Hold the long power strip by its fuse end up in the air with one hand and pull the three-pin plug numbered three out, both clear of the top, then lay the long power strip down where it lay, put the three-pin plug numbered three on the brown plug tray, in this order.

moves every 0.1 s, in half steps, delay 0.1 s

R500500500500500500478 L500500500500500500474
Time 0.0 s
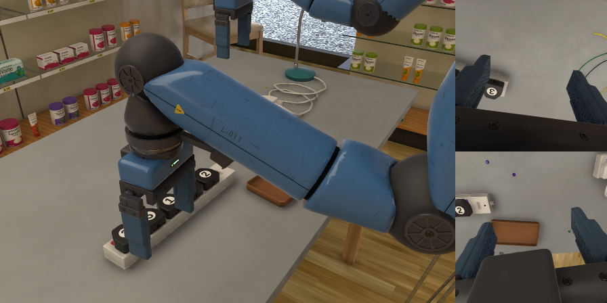C532 R503584493500600500546500589094e567549451 L479603361500600500454500411094e549566332

R499504494500496500500 L498500503500506500500
R496510485500488500500 L494502508500514500500
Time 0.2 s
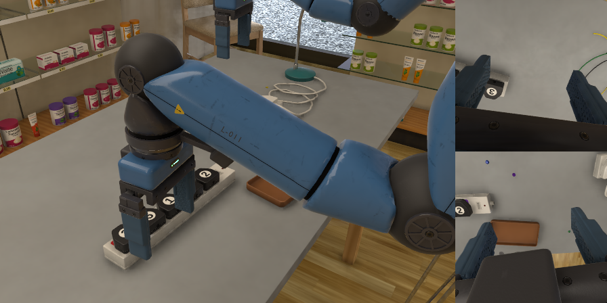C532 R503584493500600500545500589093e567549451 L478603361500600500454500411094e549566332

R492524470500474500500 L487506518500526500500
R487540452500458500500 L479512529500542500500
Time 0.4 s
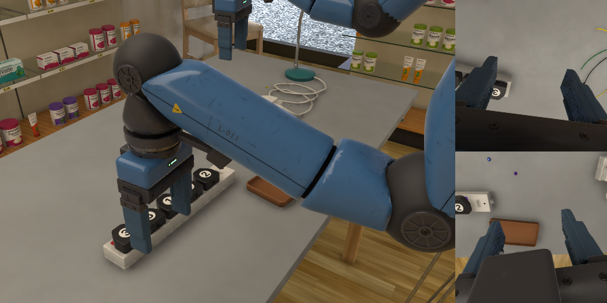C532 R502586489500600500536500593072e568550449 L477603363500600500445500417068e548566333

R484552440500450500500 L475514536500552500500
R481556433500444500500 L472514539500558500500
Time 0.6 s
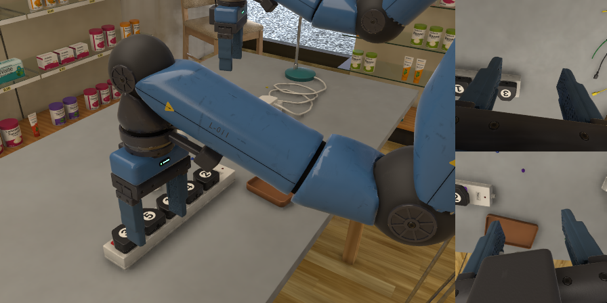C532 R501592483500600500518500598072e569552446 L474605367500600500430500429068e545565335

R481556430500442500500 L471514541500560500500
R480556432500442500500 L471514541502560501500
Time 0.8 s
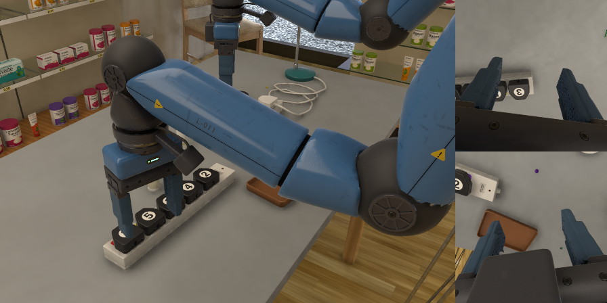C532 R499597477500600500501500600072e569553444 L472606371500600500418500442068e543565336

R482556431500442500500 L472514539502560501500
R482554431499442502500 L474514540500560500500
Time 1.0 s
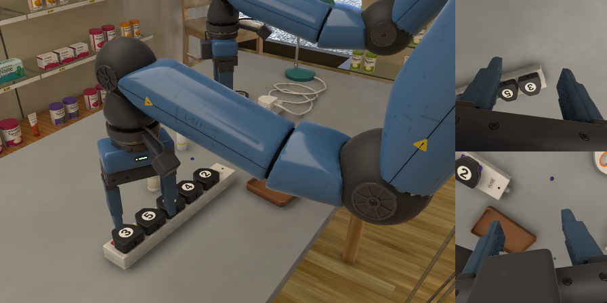C532 R496605467501600500473500596072e570555438 L468609376500600500405500468068e538563339

R482558431499442502500 L471514541500560500500
R482560431500442500500 L471514541500560500500
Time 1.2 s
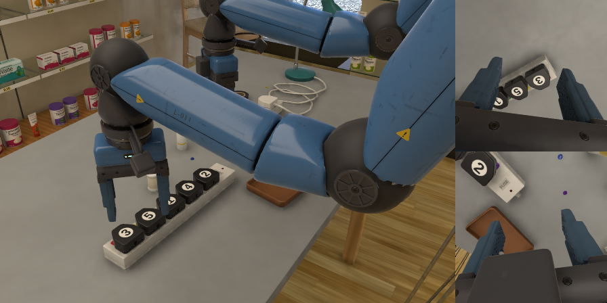C532 R495609462500600500457500590072e570555437 L465610379500600500401500485068e536562341

R480558435500444500500 L471518541502560501500
R481558437499448502500 L471526541502560501500
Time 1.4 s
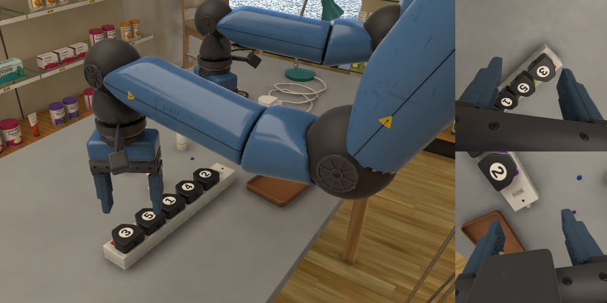C532 R492618452501600500434500575072e569555432 L461612385500600500401500514068e530559345

R486548451499458502500 L475534539500558500500
R491532467500472500500 L475542539500556500500
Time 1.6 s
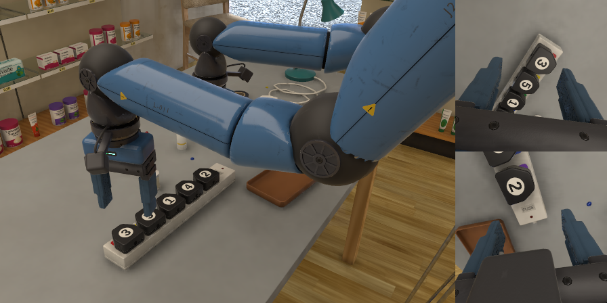C532 R491624447500600500422500563072e568555431 L458616389501600500407501536068e526556348

R495516482500486500500 L479538529502544501500
R500506493499494502500 L486528520502530501500
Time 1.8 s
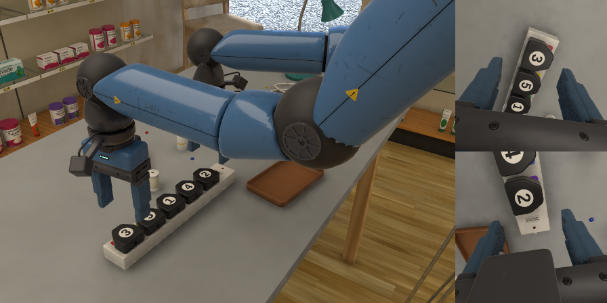C532 R490626444501600500419500558072e567555430 L456621393501600500415501552068e523553351

L493514510502516501500
L498504503
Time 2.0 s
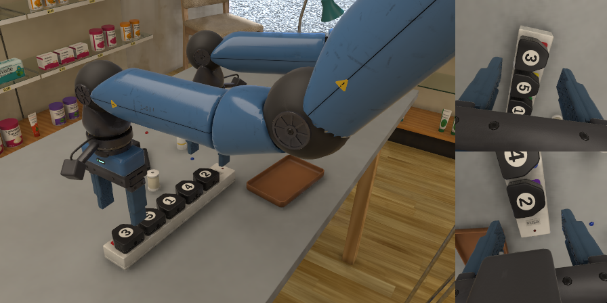C532 R490626444500600500418500557072e568555430 L455623394501600500418501557068e522553352

hold
hold
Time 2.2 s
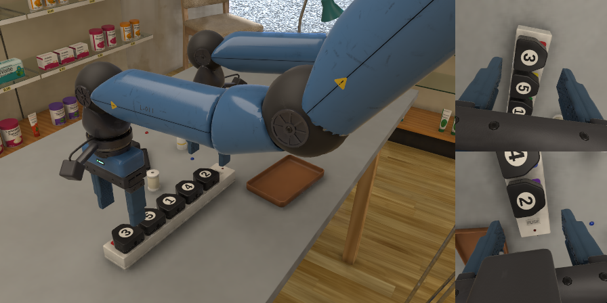C532 R490626444500600500418500557072e568555430 L455623394500600500419500558068e522552352

R500500500 L500500500
R502506504 L500510500
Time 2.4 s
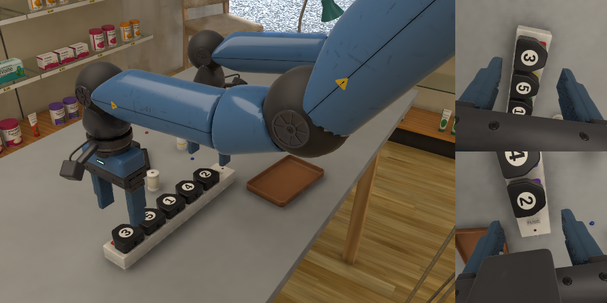C532 R490626444500600500418500558072e568555430 L455623394500600500418500558068e522552352

R505514506 L500522500
R510528510500502500500 L501538498
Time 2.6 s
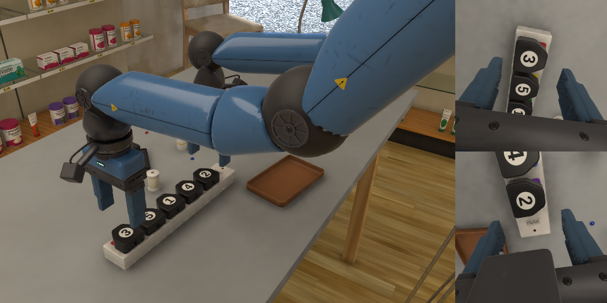C532 R490627445500600500418500558072e568555430 L455625394500600500418500558068e521552352

R511540512 L501548498499502502500
R509546509 L501550498
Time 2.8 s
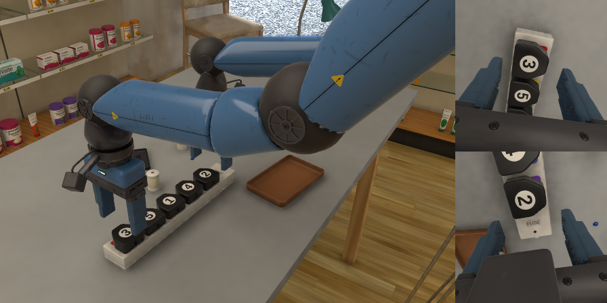C532 R492631446500600500419500558072e568555430 L455629394500600500418500558068e521552353

R504548505 L500542500500500500500
R502546501 L500530500
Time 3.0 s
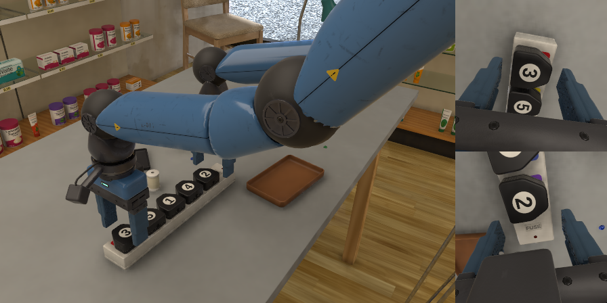C532 R493637447500600500419500558072e567554431 L455636394500600500419500558068e518549354

R500538500 L500520500
R500526500
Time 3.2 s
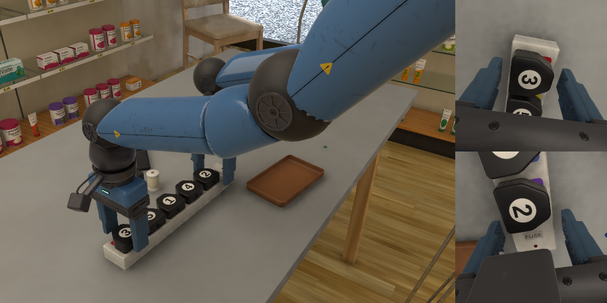C532 R492642447500600500419500558072e565553432 L455638394500600500419500558068e517548355

R502516501
hold
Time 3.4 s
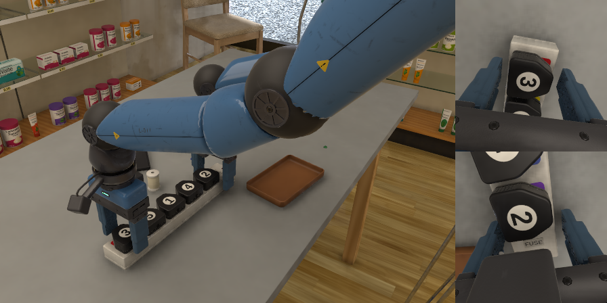C532 R492644447500600500419500558072e564552432 L454638394500600500419500558068e517548355

L503500500
R500500500500500500484 L503500500500500500460
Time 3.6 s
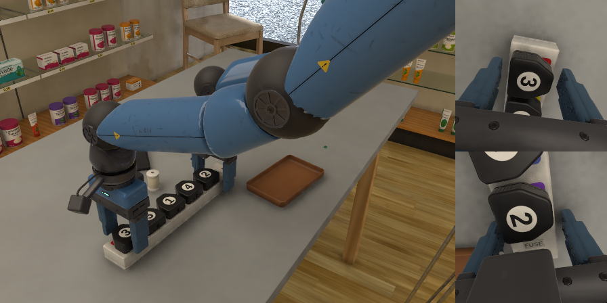C532 R493644447500600500419500558072e564552432 L455638394500600500419500558068e517548355

L500500500500500500460
L500500500500500500460
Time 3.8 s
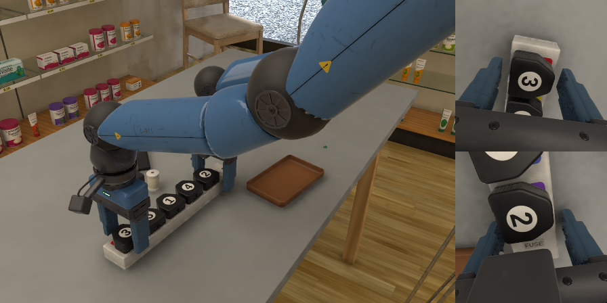C532 R492644447500600500419500558072e563552432 L455639394500600500419500558068e517548355

hold
L500498500500500500460
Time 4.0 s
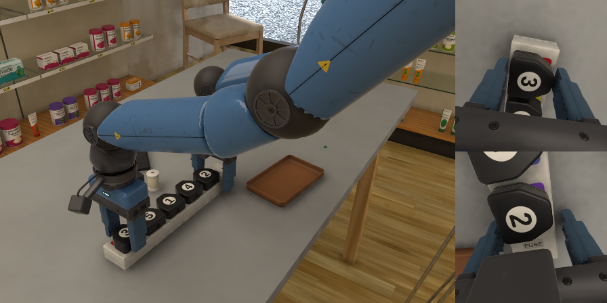C532 R492644447500600500419500558065e563552432 L455639394500600500419500558049e517548355

L500498500500500500490
L500498500500500500490
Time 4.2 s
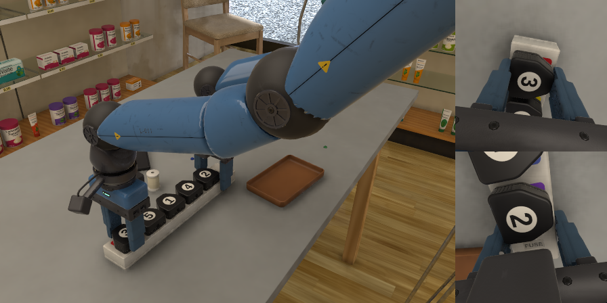C532 R492644447500600500419500558056e564552432 L455639394500600500419500558047e517548355

R501506498 L500498500500500500490
R501512498
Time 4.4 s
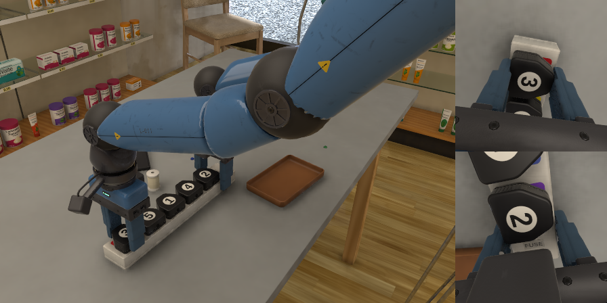C532 R492644447500600500419500558056e564552432 L455639394500600500419500558047e517548355

R500510500
hold
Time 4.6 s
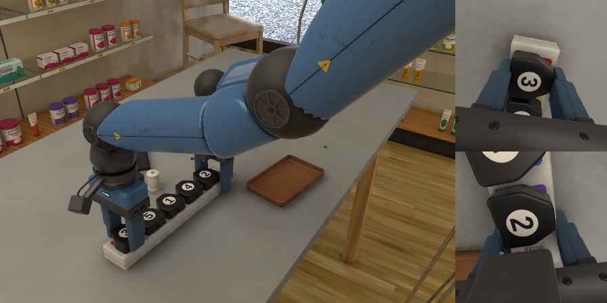C532 R493646447500600500419500558056e563551432 L455639394500600500419500558047e517548355

hold
hold
R500502500500500500460
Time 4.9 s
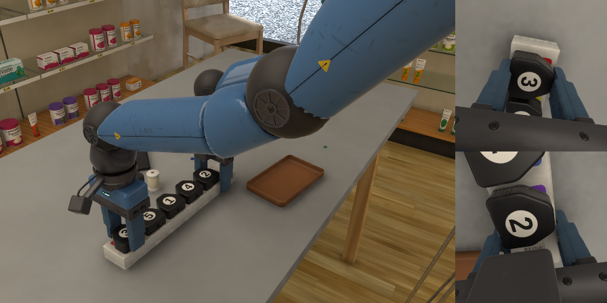C532 R492646447500600500419500558056e562551432 L455639394500600500419500558047e517548355

R500502500502500501460
R500502500502500501460
hold
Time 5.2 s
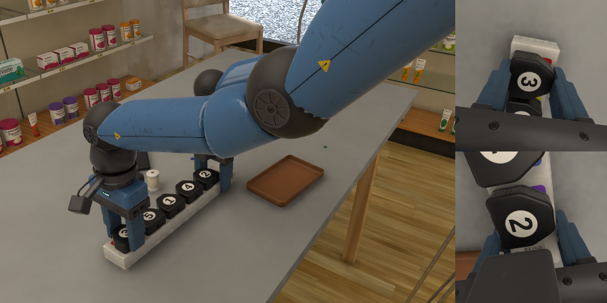C532 R492646447500600500419500558056e562551432 L455639394500600500419500558047e517548355

R500502500500500500460
R500502500500500500490
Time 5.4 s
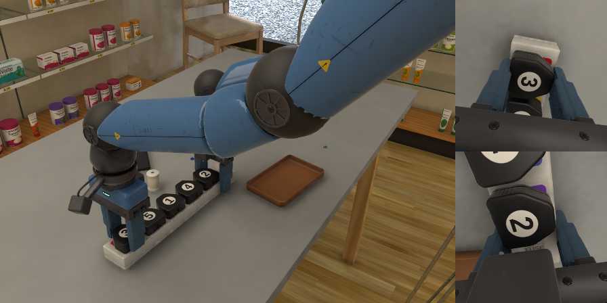C532 R492646447500600500419500558055e562551432 L455639394500600500419500558047e517548355

R500502500500500500490
R500502500500500500490
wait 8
R500490500 L500488500
R500476500 L500476500
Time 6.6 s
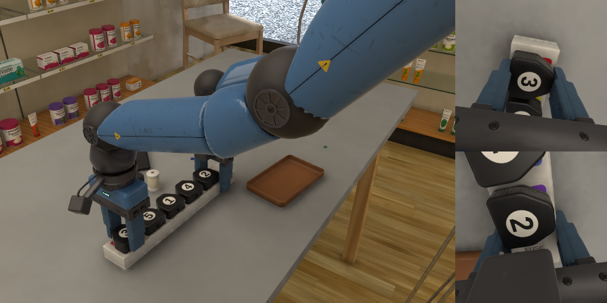C532 R492646447500600500419500558055e563552432 L455638394500600500419500558047e518549355

R500456500 L499456502
R503440500 L502438501
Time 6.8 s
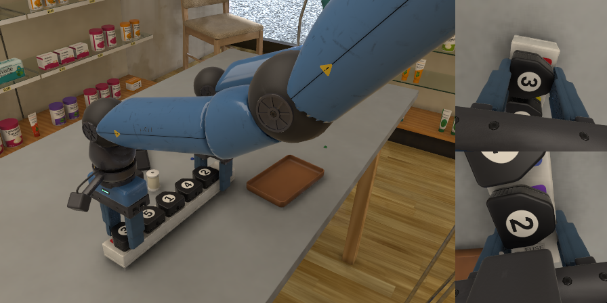C532 R492643447500600500419500558055e566553431 L454635394500600500419500558047e519550354

R503432500 L503432500
R501436498 L503436500
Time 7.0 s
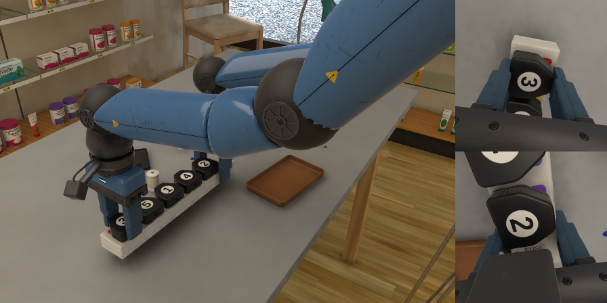C532 R492638447500600500419500558055e567555431 L454630394500600500419500558047e520551353

R501452498 L500454500
R500470500 L500472500
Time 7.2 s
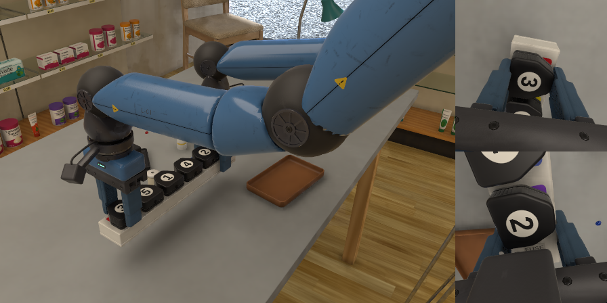C532 R493629447499600500419499558055e570556430 L455622394500600500419500558047e522553352

R498486499 L500486500
hold
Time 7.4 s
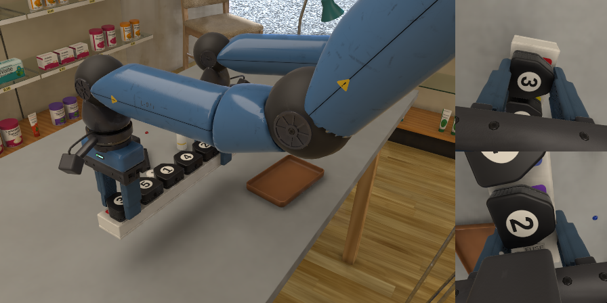C532 R492627447500600500419500558055e570556430 L455620394500600500419500558047e522553352

hold
hold
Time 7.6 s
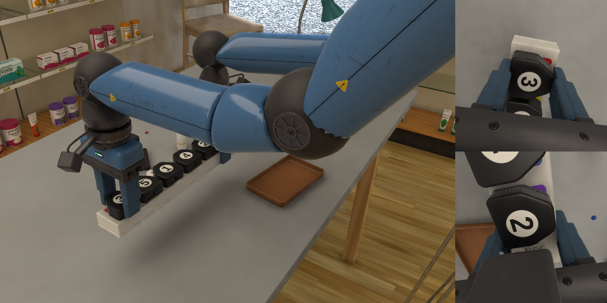C532 R492627447500600500419500558055e570556430 L455620394500600500419500558047e522553352

L500494500498500486500
L499490502499500477500
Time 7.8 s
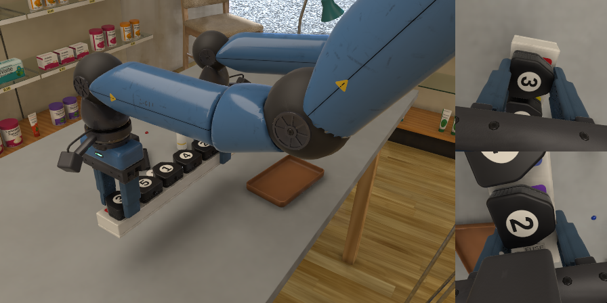C532 R493627447500600500419500558055e570556431 L455620394501600499419501558047e520551353

L499488502508500496500
R499500502503498502500 L503490500519498521500
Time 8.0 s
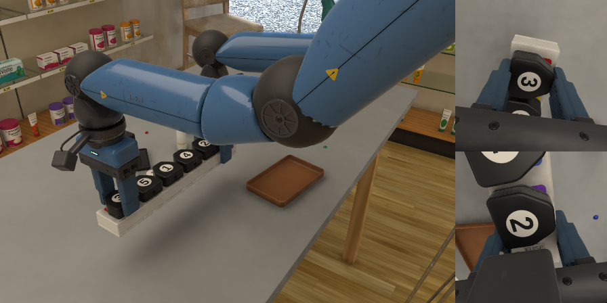C532 R493627447501600499419502559055e569556431 L454619394507600499419506558047e518549354

L506488499509500526500
L506488499480502515500
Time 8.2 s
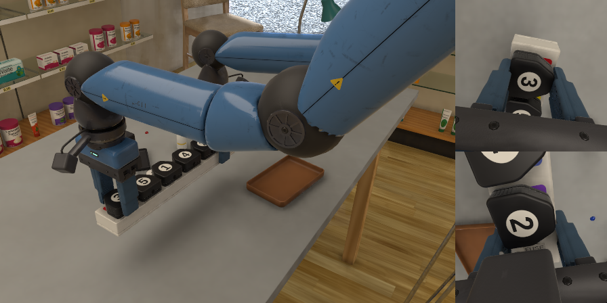C532 R492627447499600500418499558055e571557430 L454619394498600505418495557047e525555350

L500492503475500497500
L498496503492498473500
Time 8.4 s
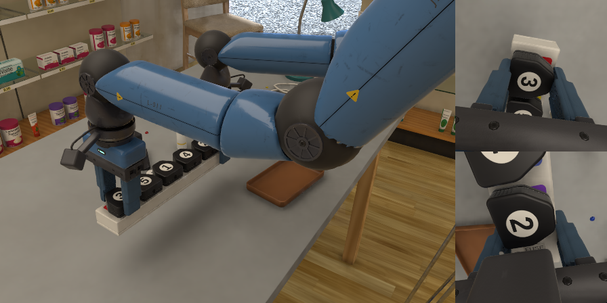C532 R492627447498600499419499559055e571557430 L455617394495600498419497558047e525554351

L497498500510498475500
L498496499523500506500
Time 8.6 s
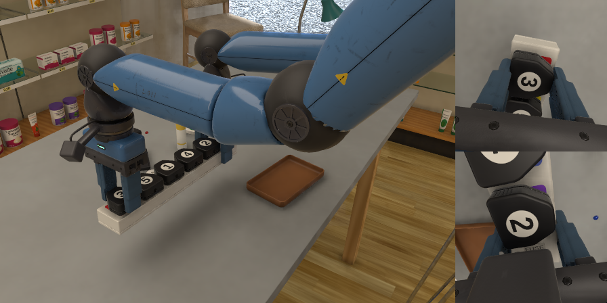C532 R493627447500600498419501558055e570556431 L455617394503600495419506558047e519550354

L503494495520500527500
L507488497495502521500
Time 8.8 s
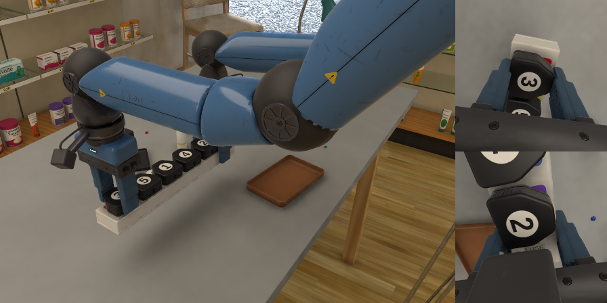C532 R492627448500600499419500558055e570556431 L454618395503600502418501558047e521553351

L506490502472500505500
L498494506483500483500
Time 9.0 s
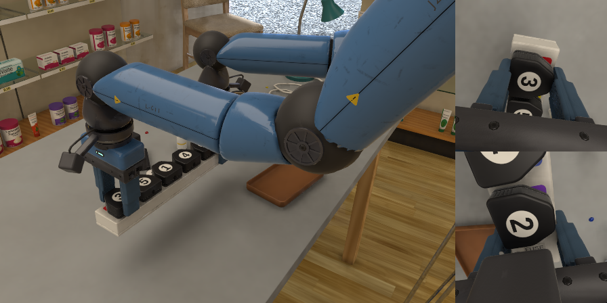C532 R493627446498600499419499559055e571556431 L455617394495600499419496558047e524553353

L495498504504498471500
L496498499517500493500
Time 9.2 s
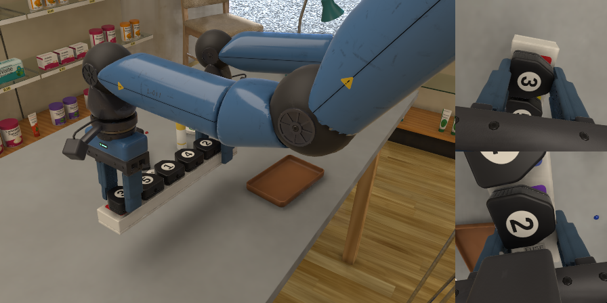C532 R493627447500600498419501559055e570556431 L455617394503600495419505558047e519550354

L501496496525500520500
L506490495507500525500
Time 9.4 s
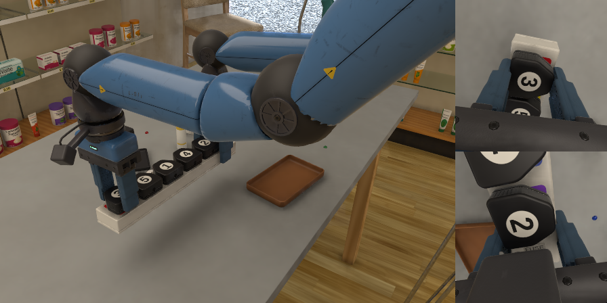C532 R492627448500600499419501558055e570556431 L454617395504600500419503558047e520551352

L507488500478500511500
L504492505477500491500
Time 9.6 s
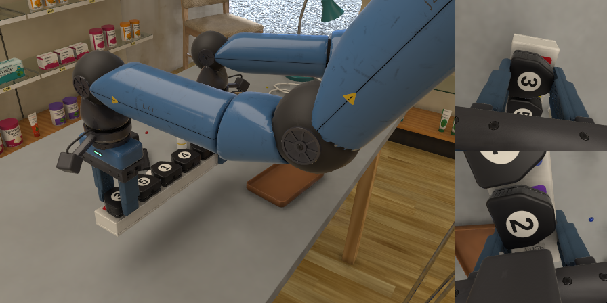C532 R492627447498600500419499558055e571557430 L454617394496600504418494558047e525555350

L497496505496500470500
L494498501513498482500
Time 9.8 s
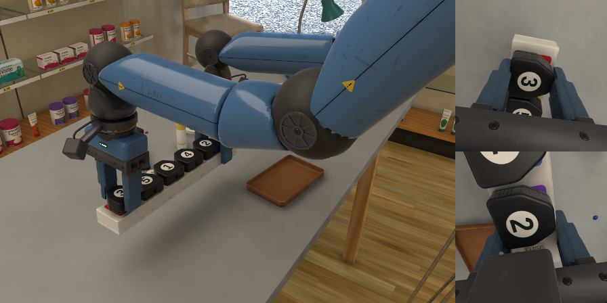C532 R493626447499600499419500558055e570556431 L455616394501600495419504558047e519550354

L497496498524500514500
L506494495515500528500
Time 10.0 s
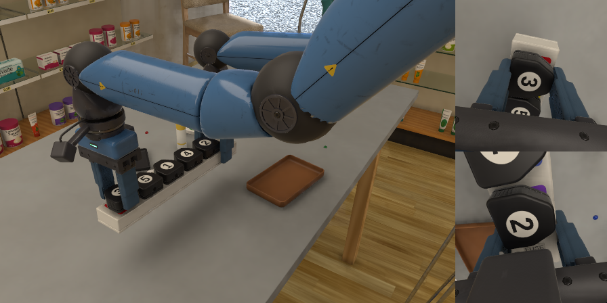C532 R492627448500600499419501558055e570556431 L454617395506600499419505558047e519550353

L510488497486502517500
L505490503473502496500
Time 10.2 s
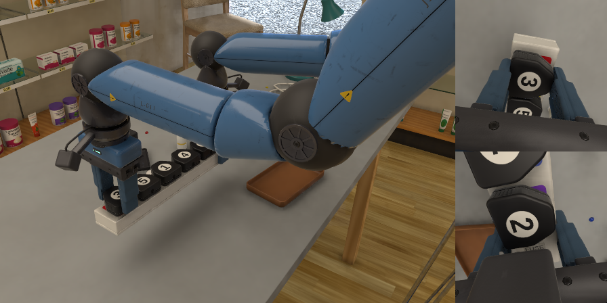C532 R491627447499600500418499558055e570556431 L454617394496600505418494558047e526555349

L498494506490500473500
L495498504510498475500
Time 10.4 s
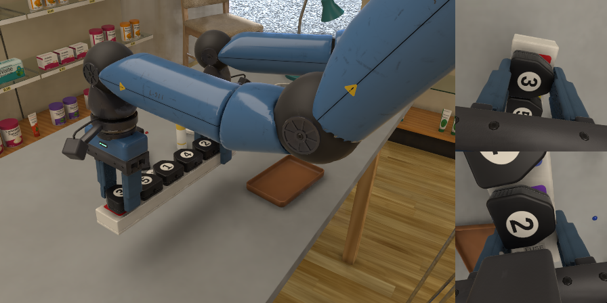C532 R493626446499600499419500559055e570556430 L455616394496600495419500559047e523553353

L496498499523500506500
L502496497520500527500
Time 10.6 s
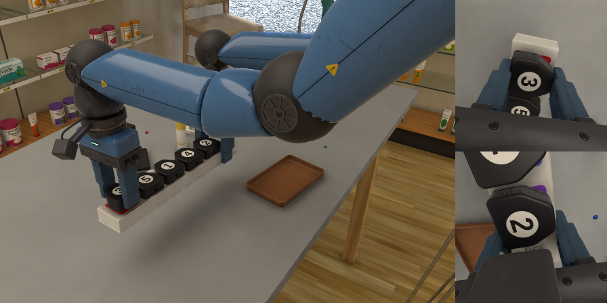C532 R493627447500600499419500558055e570556431 L455616395507600498419507558047e518550354

L508490496495502521500
L507488500473502503500
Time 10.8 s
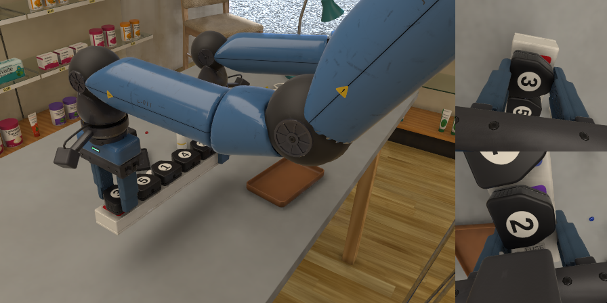C532 R491627448499600500419500558055e570556431 L454617394497600505418495558047e525555350

L501490506484500481500
L495496504505498469500
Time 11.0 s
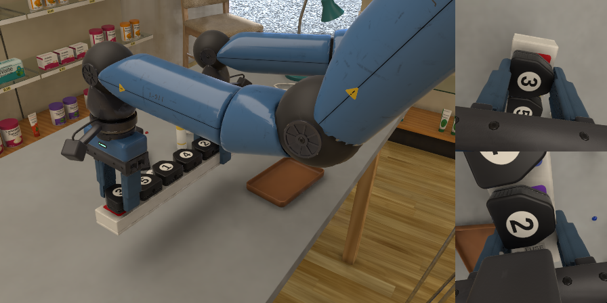C532 R493626446499600499419500559055e570556430 L455615394495600495419499559047e524553353

L494498501519500494500
L500496497524500524500
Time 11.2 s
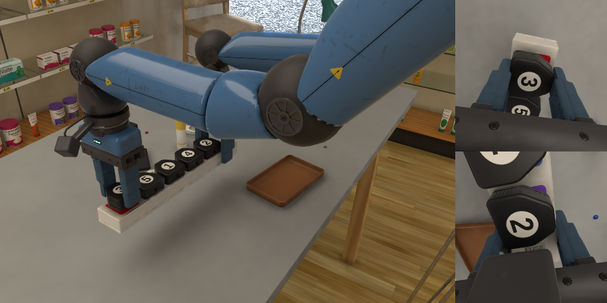C532 R493627447499600499419500558055e570556431 L454615395507600498419507558047e520551352

L506492495504500525500
L508488499476500510500
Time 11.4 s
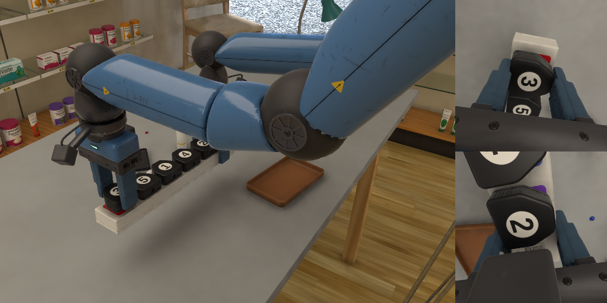C532 R491627447500600500419500558055e570556431 L454616394496600505419494558047e526555350

L502490504478500487500
L498496503499500467500
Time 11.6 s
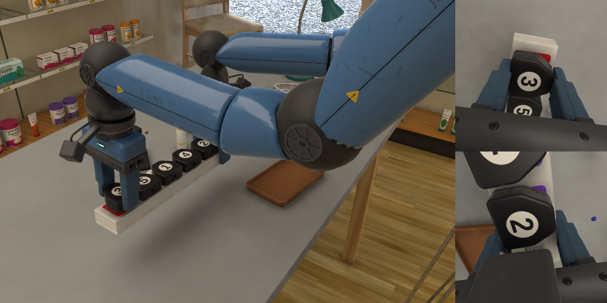C532 R492626446499600500419500559055e570556431 L455615394494600497419497558047e524554352

L494498501516500484500
L497498498526500518500
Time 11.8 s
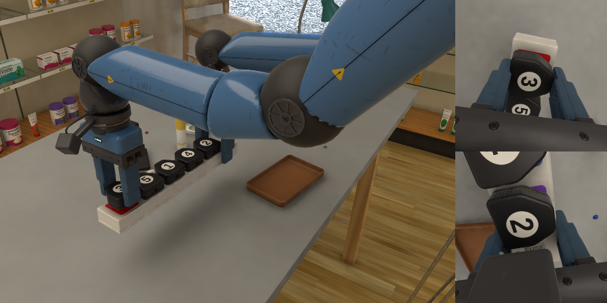C532 R493627447499600499419500558055e570556430 L455614394506600495419508558047e518549354

L505494496512500528500
L510488497481500516500
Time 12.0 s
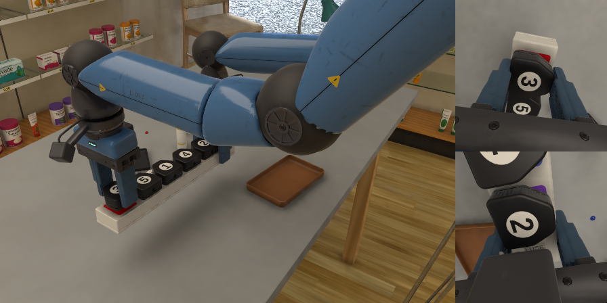C532 R492627448500600500419500559055e570556431 L454615395501600504419498558047e523554350

L506488502473500493500
L499494504491500471500
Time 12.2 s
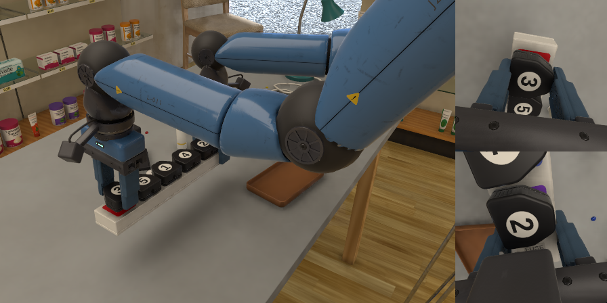C532 R493626446499600500419500558055e570556430 L455614394495600496419498558047e523552353

L495498504513498478500
L496498499526500508500
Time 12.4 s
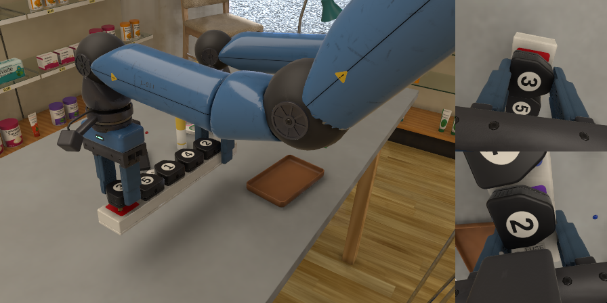C532 R493627447499600500419499558055e570556430 L455613394504600494419507558047e519550354

L502496494519500528500
L507492493489500522500
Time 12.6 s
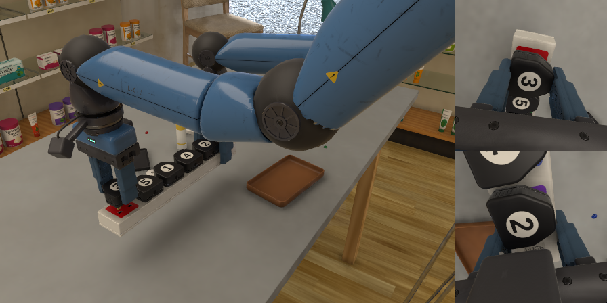C532 R492628448502600501419501558055e569556430 L454614395500600505419497558047e525555349

L508492499472500502500
L501492506485500477500
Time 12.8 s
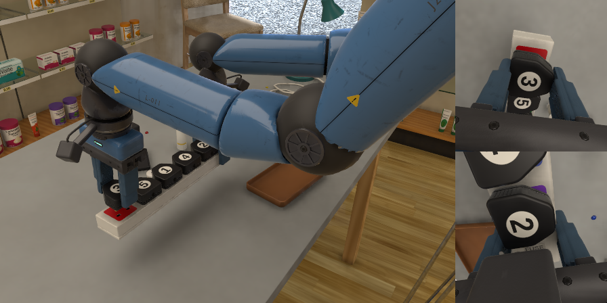C532 R493627446501600502419500558055e569556430 L455613394494600499419496558047e524553352

L497494505504498471500
L494492501514500498500
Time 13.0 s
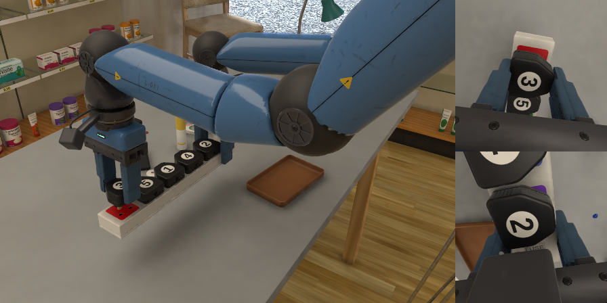C532 R493627447501600502419500558055e570556430 L455612394501600494419504558047e521551354

L501490496514500522500
L506484495501500516500
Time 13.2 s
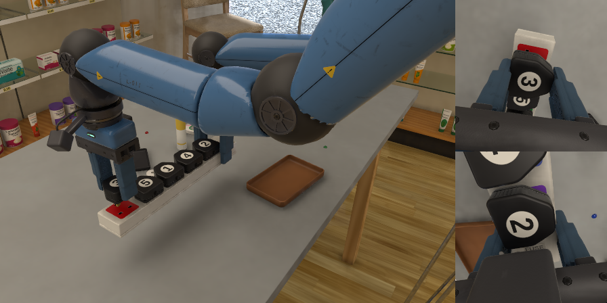C532 R492628448501600501419500558055e570556430 L454612395504600499419504558047e520551353

L508480499492500501500
hold
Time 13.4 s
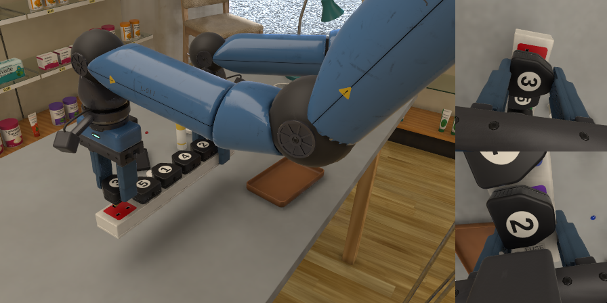C532 R492627447501600502419500558055e569556430 L454610394498600500419498558047e523553352

hold
L497502500
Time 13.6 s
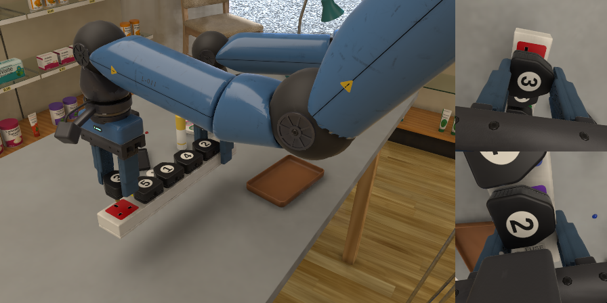C532 R493627447501600502419500558055e569556430 L455609394498600498419500558047e523553352

hold
R500496497
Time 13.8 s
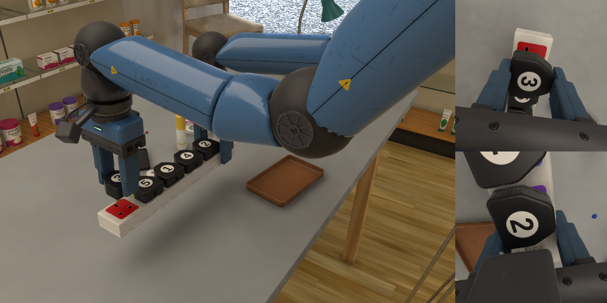C532 R492627447501600501419500558055e569556430 L454609395498600498419500558047e523553352

R502500497
R501508498499500502500
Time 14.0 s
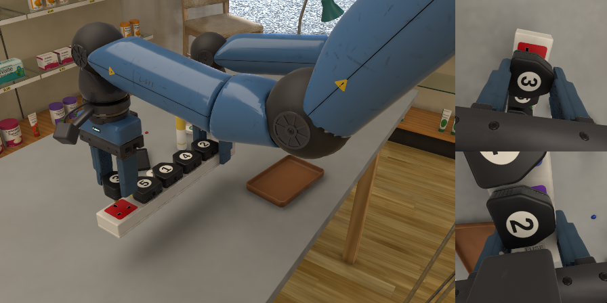C532 R492627447501600502419500558055e569556430 L454609394499600498419500558047e523553352

R501520498
R498532499499500502500
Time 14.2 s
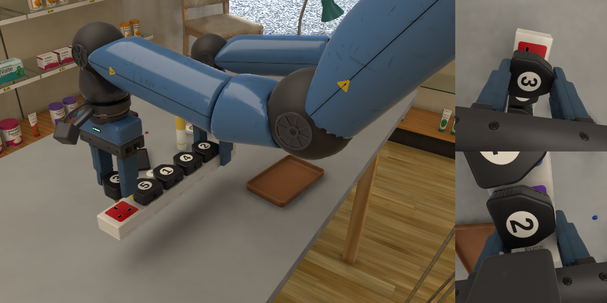C532 R493628447502600502419500558055e569555430 L455609394498600498419500558047e523553352

R500542500
R500544497499500502500
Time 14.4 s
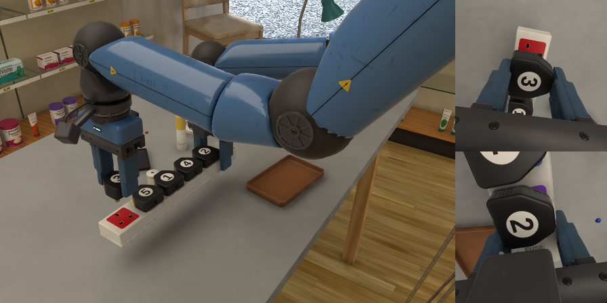C532 R493634447502600503419500558055e567554430 L455609395498600498419500558047e523553352

R500540497500500500500
R500534497
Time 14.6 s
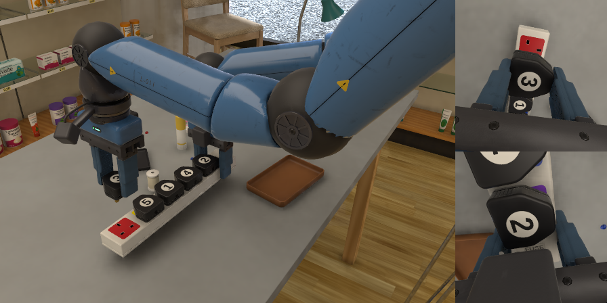C532 R492639447503600504419500559055e564552431 L454609395498600498419500558047e523553352

R501526498
R500518500
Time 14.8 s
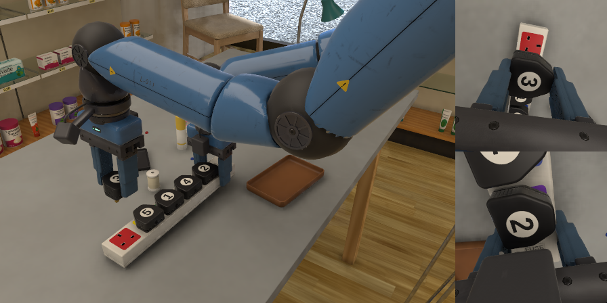C532 R492643447503600504419500559055e562551431 L455609394498600498419500558047e523553352

R502510501
R503504500501500498517
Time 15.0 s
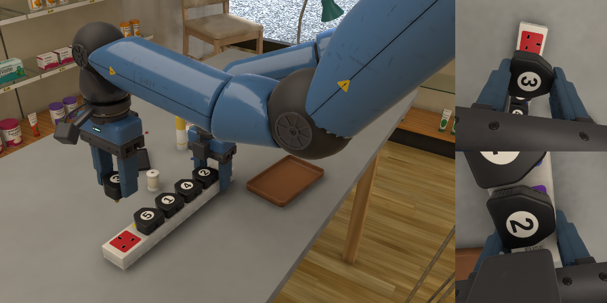C532 R492645447502600503419500558055e562551431 L455609394498600498419500558047e523553352

R503502500
hold
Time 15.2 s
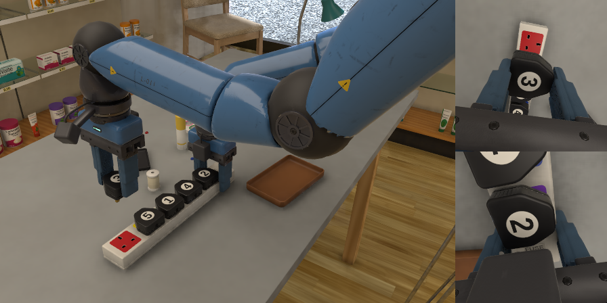C532 R492645447501600502419500558058e561550432 L455609395498600498419500558047e523553352

hold
hold
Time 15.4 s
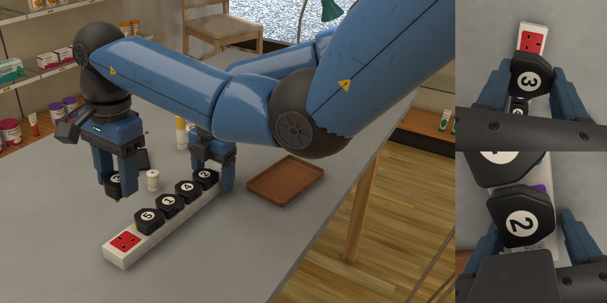C532 R492645447502600503419500558072e561550432 L455609394498600498419500558047e523553352

hold
R502488501 L513498509502508501500
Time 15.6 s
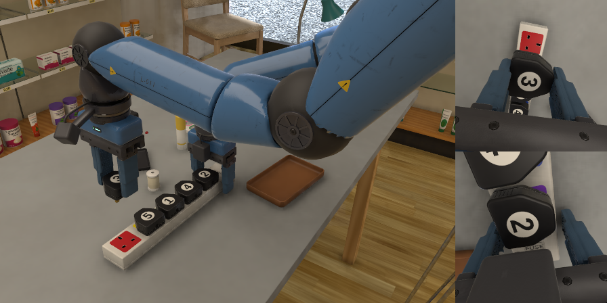C532 R492645447502600503419500558072e561550431 L455609394498600498419500558047e523553352

R502470501 L528500520504516501500
R502448501 L551502536507530500500
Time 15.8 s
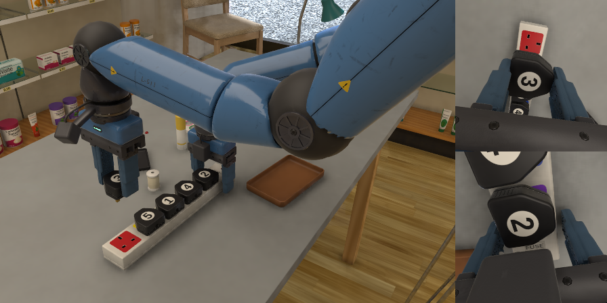C532 R492645447502600503419500558072e562551431 L456609395498600498420499560047e524553352

R507430505 L572502551510542502500
R521430519 L583502559513550502500
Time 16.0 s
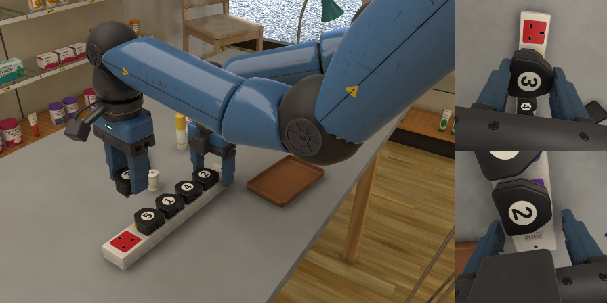C532 R492639447502600503419500558072e565553431 L460609399498600501427498568047e527555352

R538438537 L588502562514552500500
R554452555 L590502563514554500500
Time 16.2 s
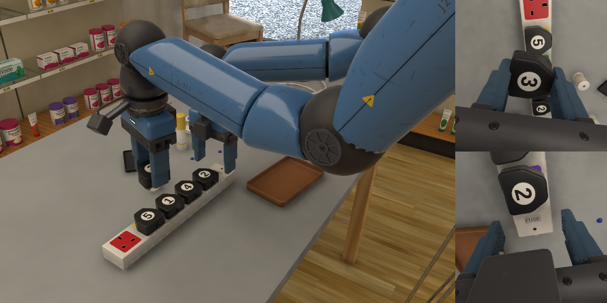C532 R494631449502600504419500558072e570556431 L469610405497600506441493581047e533558351

R565462571 L590504563515554503500
R571466577 L589504565516552502500
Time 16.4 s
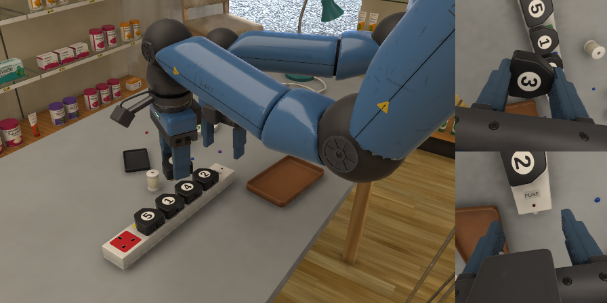C532 R500625455502600503419499558072e575559432 L479610412499599512459489590047e538560351

R573464576 L590502563514552500500
R575464577 L591502562514554500500
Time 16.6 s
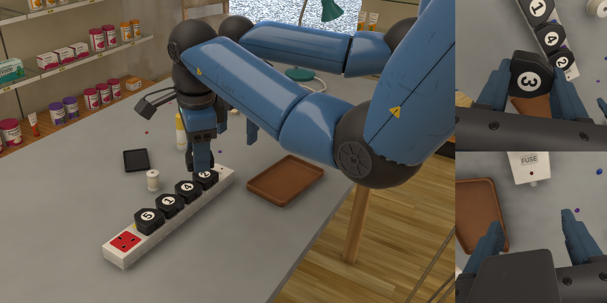C532 R509621465502600503419500558072e584562434 L492611422502598519483482597047e544562351

R573466576 L591502562516554502500
R570466574 L591502562516554502500
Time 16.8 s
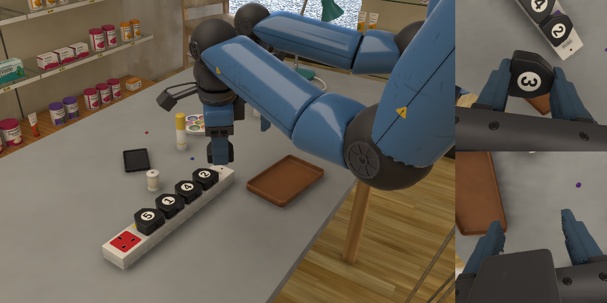C532 R517617474502600503419500558072e588563435 L502611429505597523503477597047e546562351

R564468569 L588504559514552500500
R549478552 L581518555512544501500
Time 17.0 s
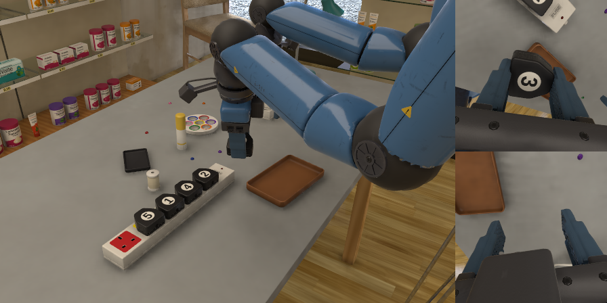C532 R523614480502600503419500558072e589563436 L509611434508596526518472594047e548562352

R531488532 L571534548510532500500
R516494516 L558554539506518499500
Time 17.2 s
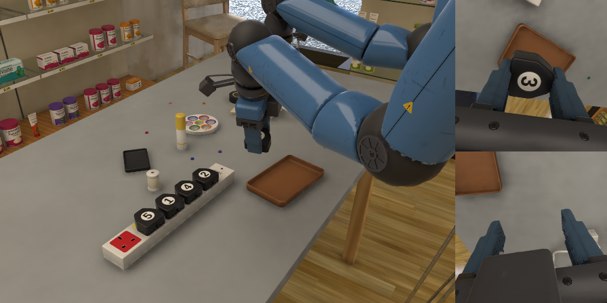C532 R528611486502600503419500558072e591564437 L518613440513595529535469588047e549562353

R504496505 L543566530503508500500
L526556518
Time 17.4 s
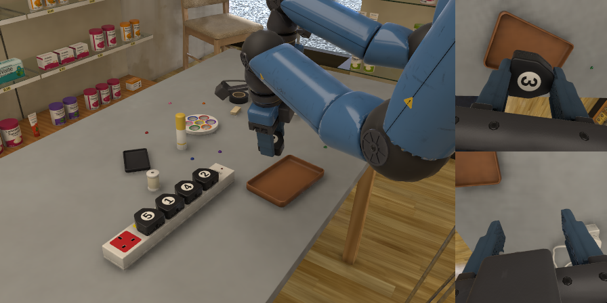C532 R530610488502600503419500558072e592564438 L525619445515594530542467585047e551562355

L515536510
L507516505
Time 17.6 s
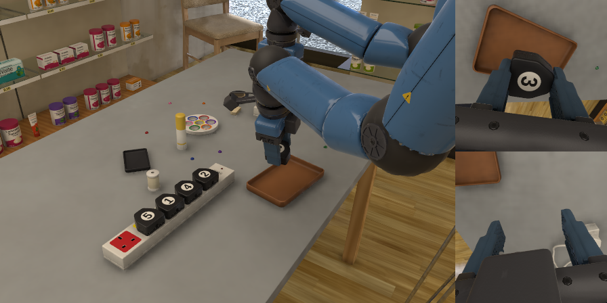C532 R530610488502600503419500558072e592564438 L529625447516594530543466584047e551561357

hold
L500500497
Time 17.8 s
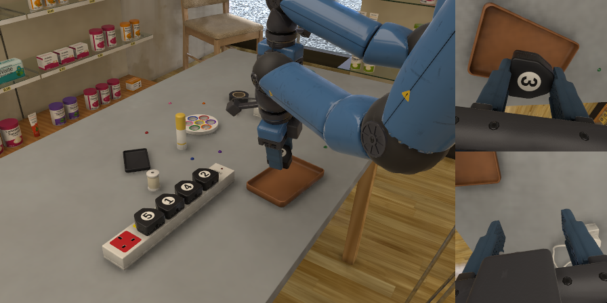C532 R530610488502600503419500558072e592564438 L529628448516594530543466584047e551561357

hold
hold
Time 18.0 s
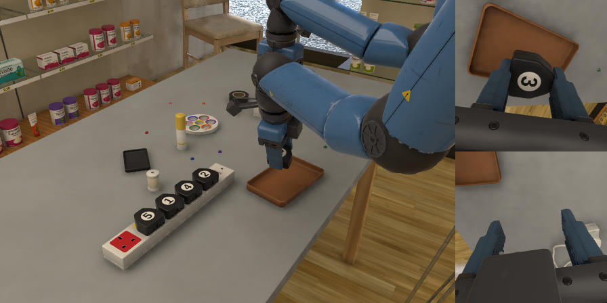C532 R530610488502600503419500558072e592564438 L529628448516594530543466584047e551561357

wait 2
L500500500
hold
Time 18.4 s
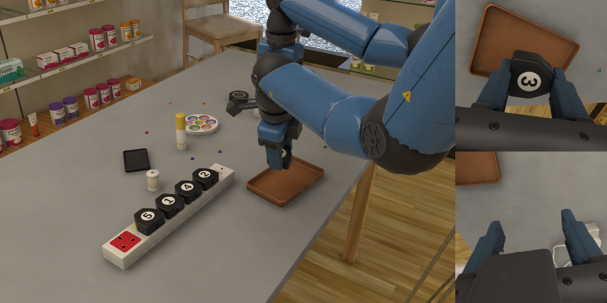C532 R530610488502600503419500558072e592564438 L529628448516594530542466584047e551561357

hold
L502510501
L503522502
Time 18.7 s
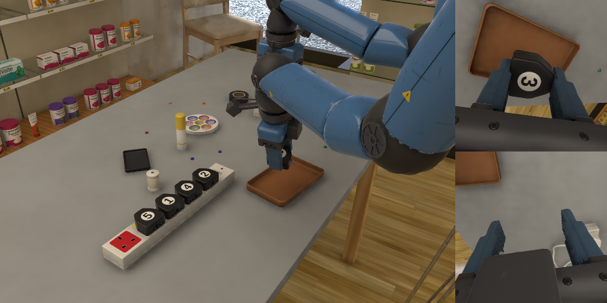C532 R530610488502600503419500558072e592564438 L529628448516594530542466584047e551561357

L503536502502500501500
L502546504
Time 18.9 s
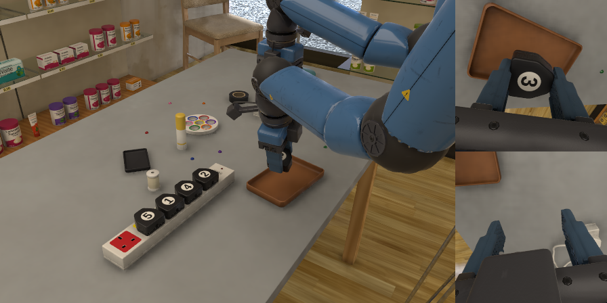C532 R530610488502600503419500558072e592564438 L530630448516594530543466584047e551561358

L500542503
L500528500
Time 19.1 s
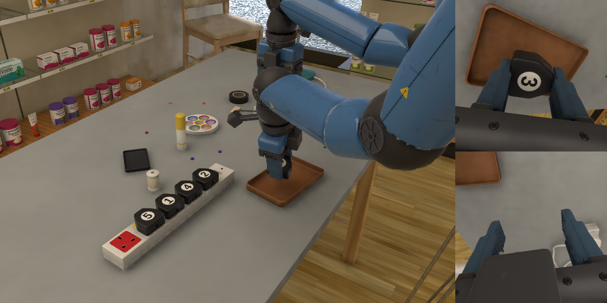C532 R530610488502600503419500558072e592564438 L530637448515594530543466584047e550560360

L501516498
L500508500500500500527
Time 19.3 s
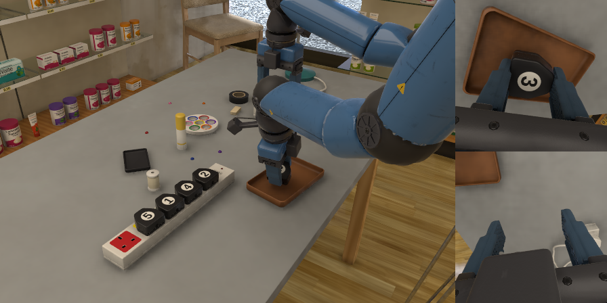C532 R530610488502600503419500558072e592564438 L530640448515594530543466584047e550560360

hold
L500500500
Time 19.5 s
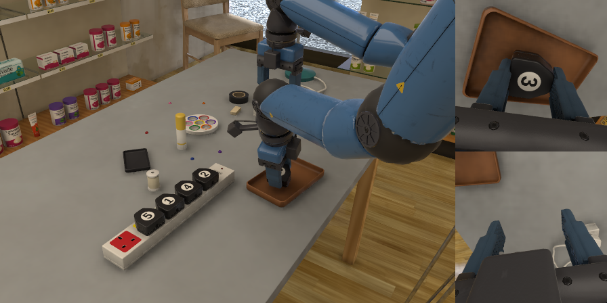C532 R530610488502600503419500558072e592564438 L530640448515594531543466584047e550559360

R500500500
hold
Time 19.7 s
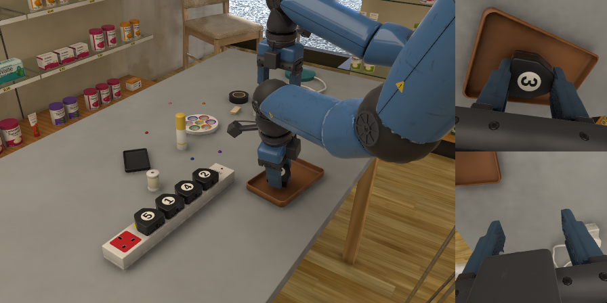C532 R530610488502600503419500558072e592564438 L530640448515594530543466584052e550559361

hold
hold
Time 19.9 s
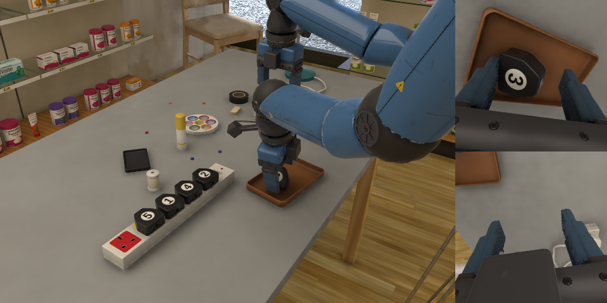C532 R530610488502600503419500558072e592564438 L530640448515594530543466584074e550559361

hold
L500494497
L499486494
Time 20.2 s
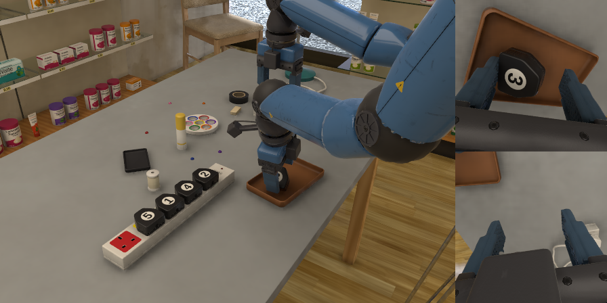C532 R530610488502600503419500558072e592564438 L530640448515594530543466584074e550559361

L497472490
L494458488
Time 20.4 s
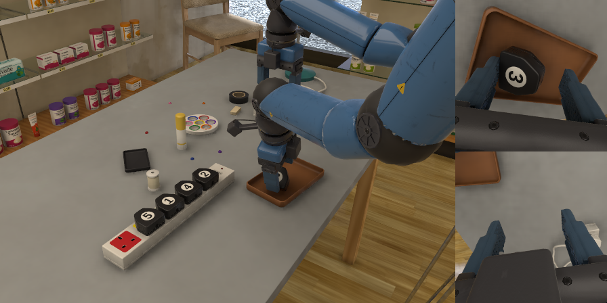C532 R530610488502600503419500558072e592564438 L530639448515594530543466584074e550560360

L494444488
L496432492
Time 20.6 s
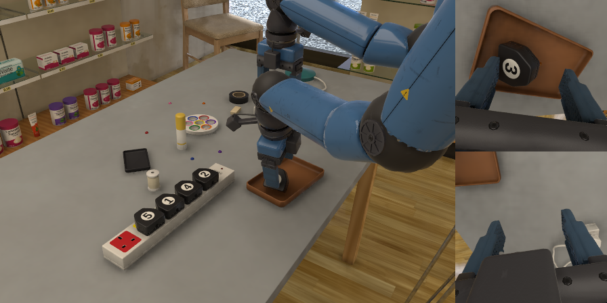C532 R530610488502600503419500558072e592564438 L529634447515594531543466584074e551561357

L499426494
L500424497
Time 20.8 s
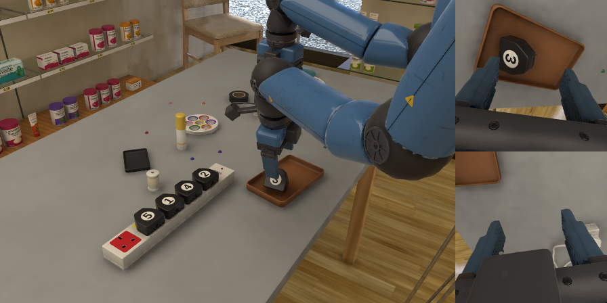C532 R530610488502600503419500558072e592564438 L528625445515594531543466584074e552562354

L500440500
L500462500
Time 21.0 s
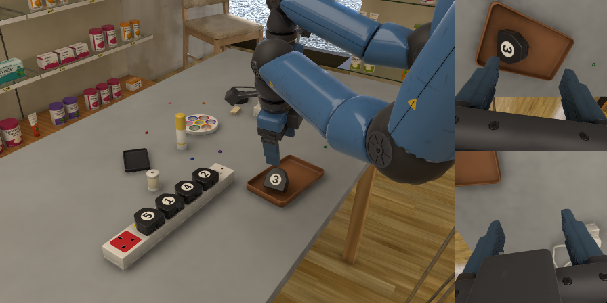C532 R530610488502600503419500558072e592564438 L528618445515594531543466584074e552562354

L500482500
hold
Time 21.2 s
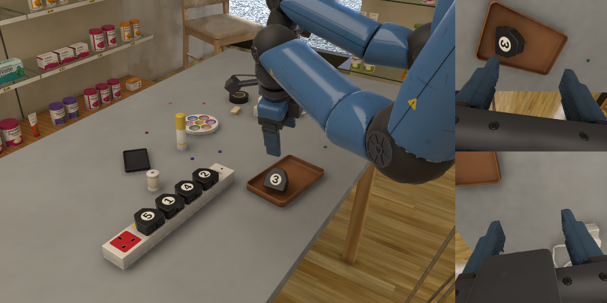C532 R530610488502600503419500558072e592564438 L528614445515594531543466584074e552562354

hold
hold
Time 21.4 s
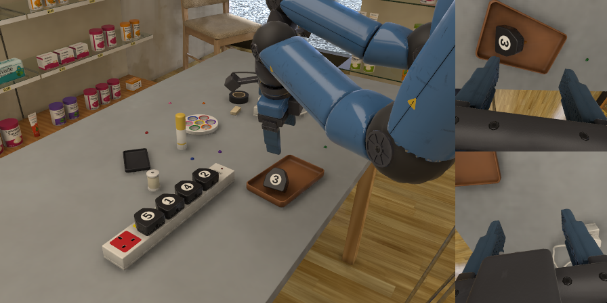C532 R530610488502600503419500558072e592564438 L528613445515594530543466584074e552562354

hold
hold
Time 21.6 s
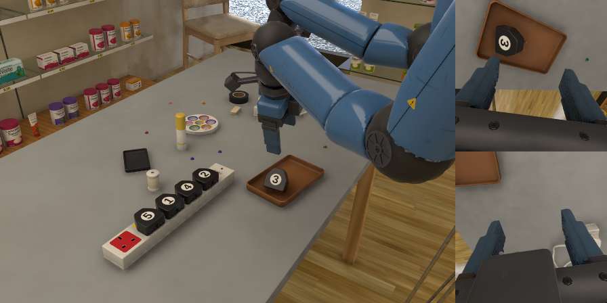C532 R530610488502600503419500558072e592564438 L528613445515594530543466584074e552562354

hold
hold
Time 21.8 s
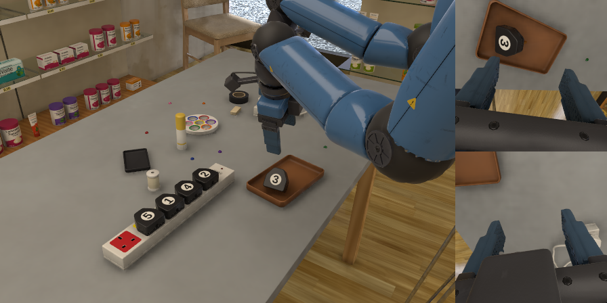C532 R530610488502600503419500558072e592564438 L528613445515594530543466584074e552562354

hold
hold
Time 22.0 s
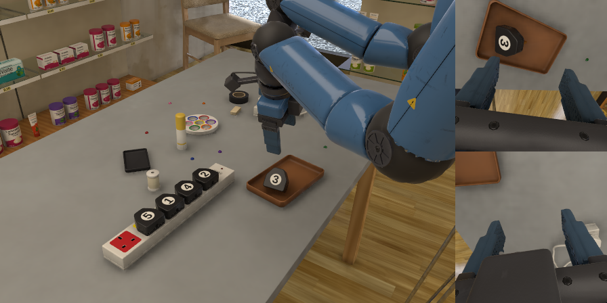C532 R530610488502600503419500558072e592564438 L528613445515594530543466584074e552562354

done
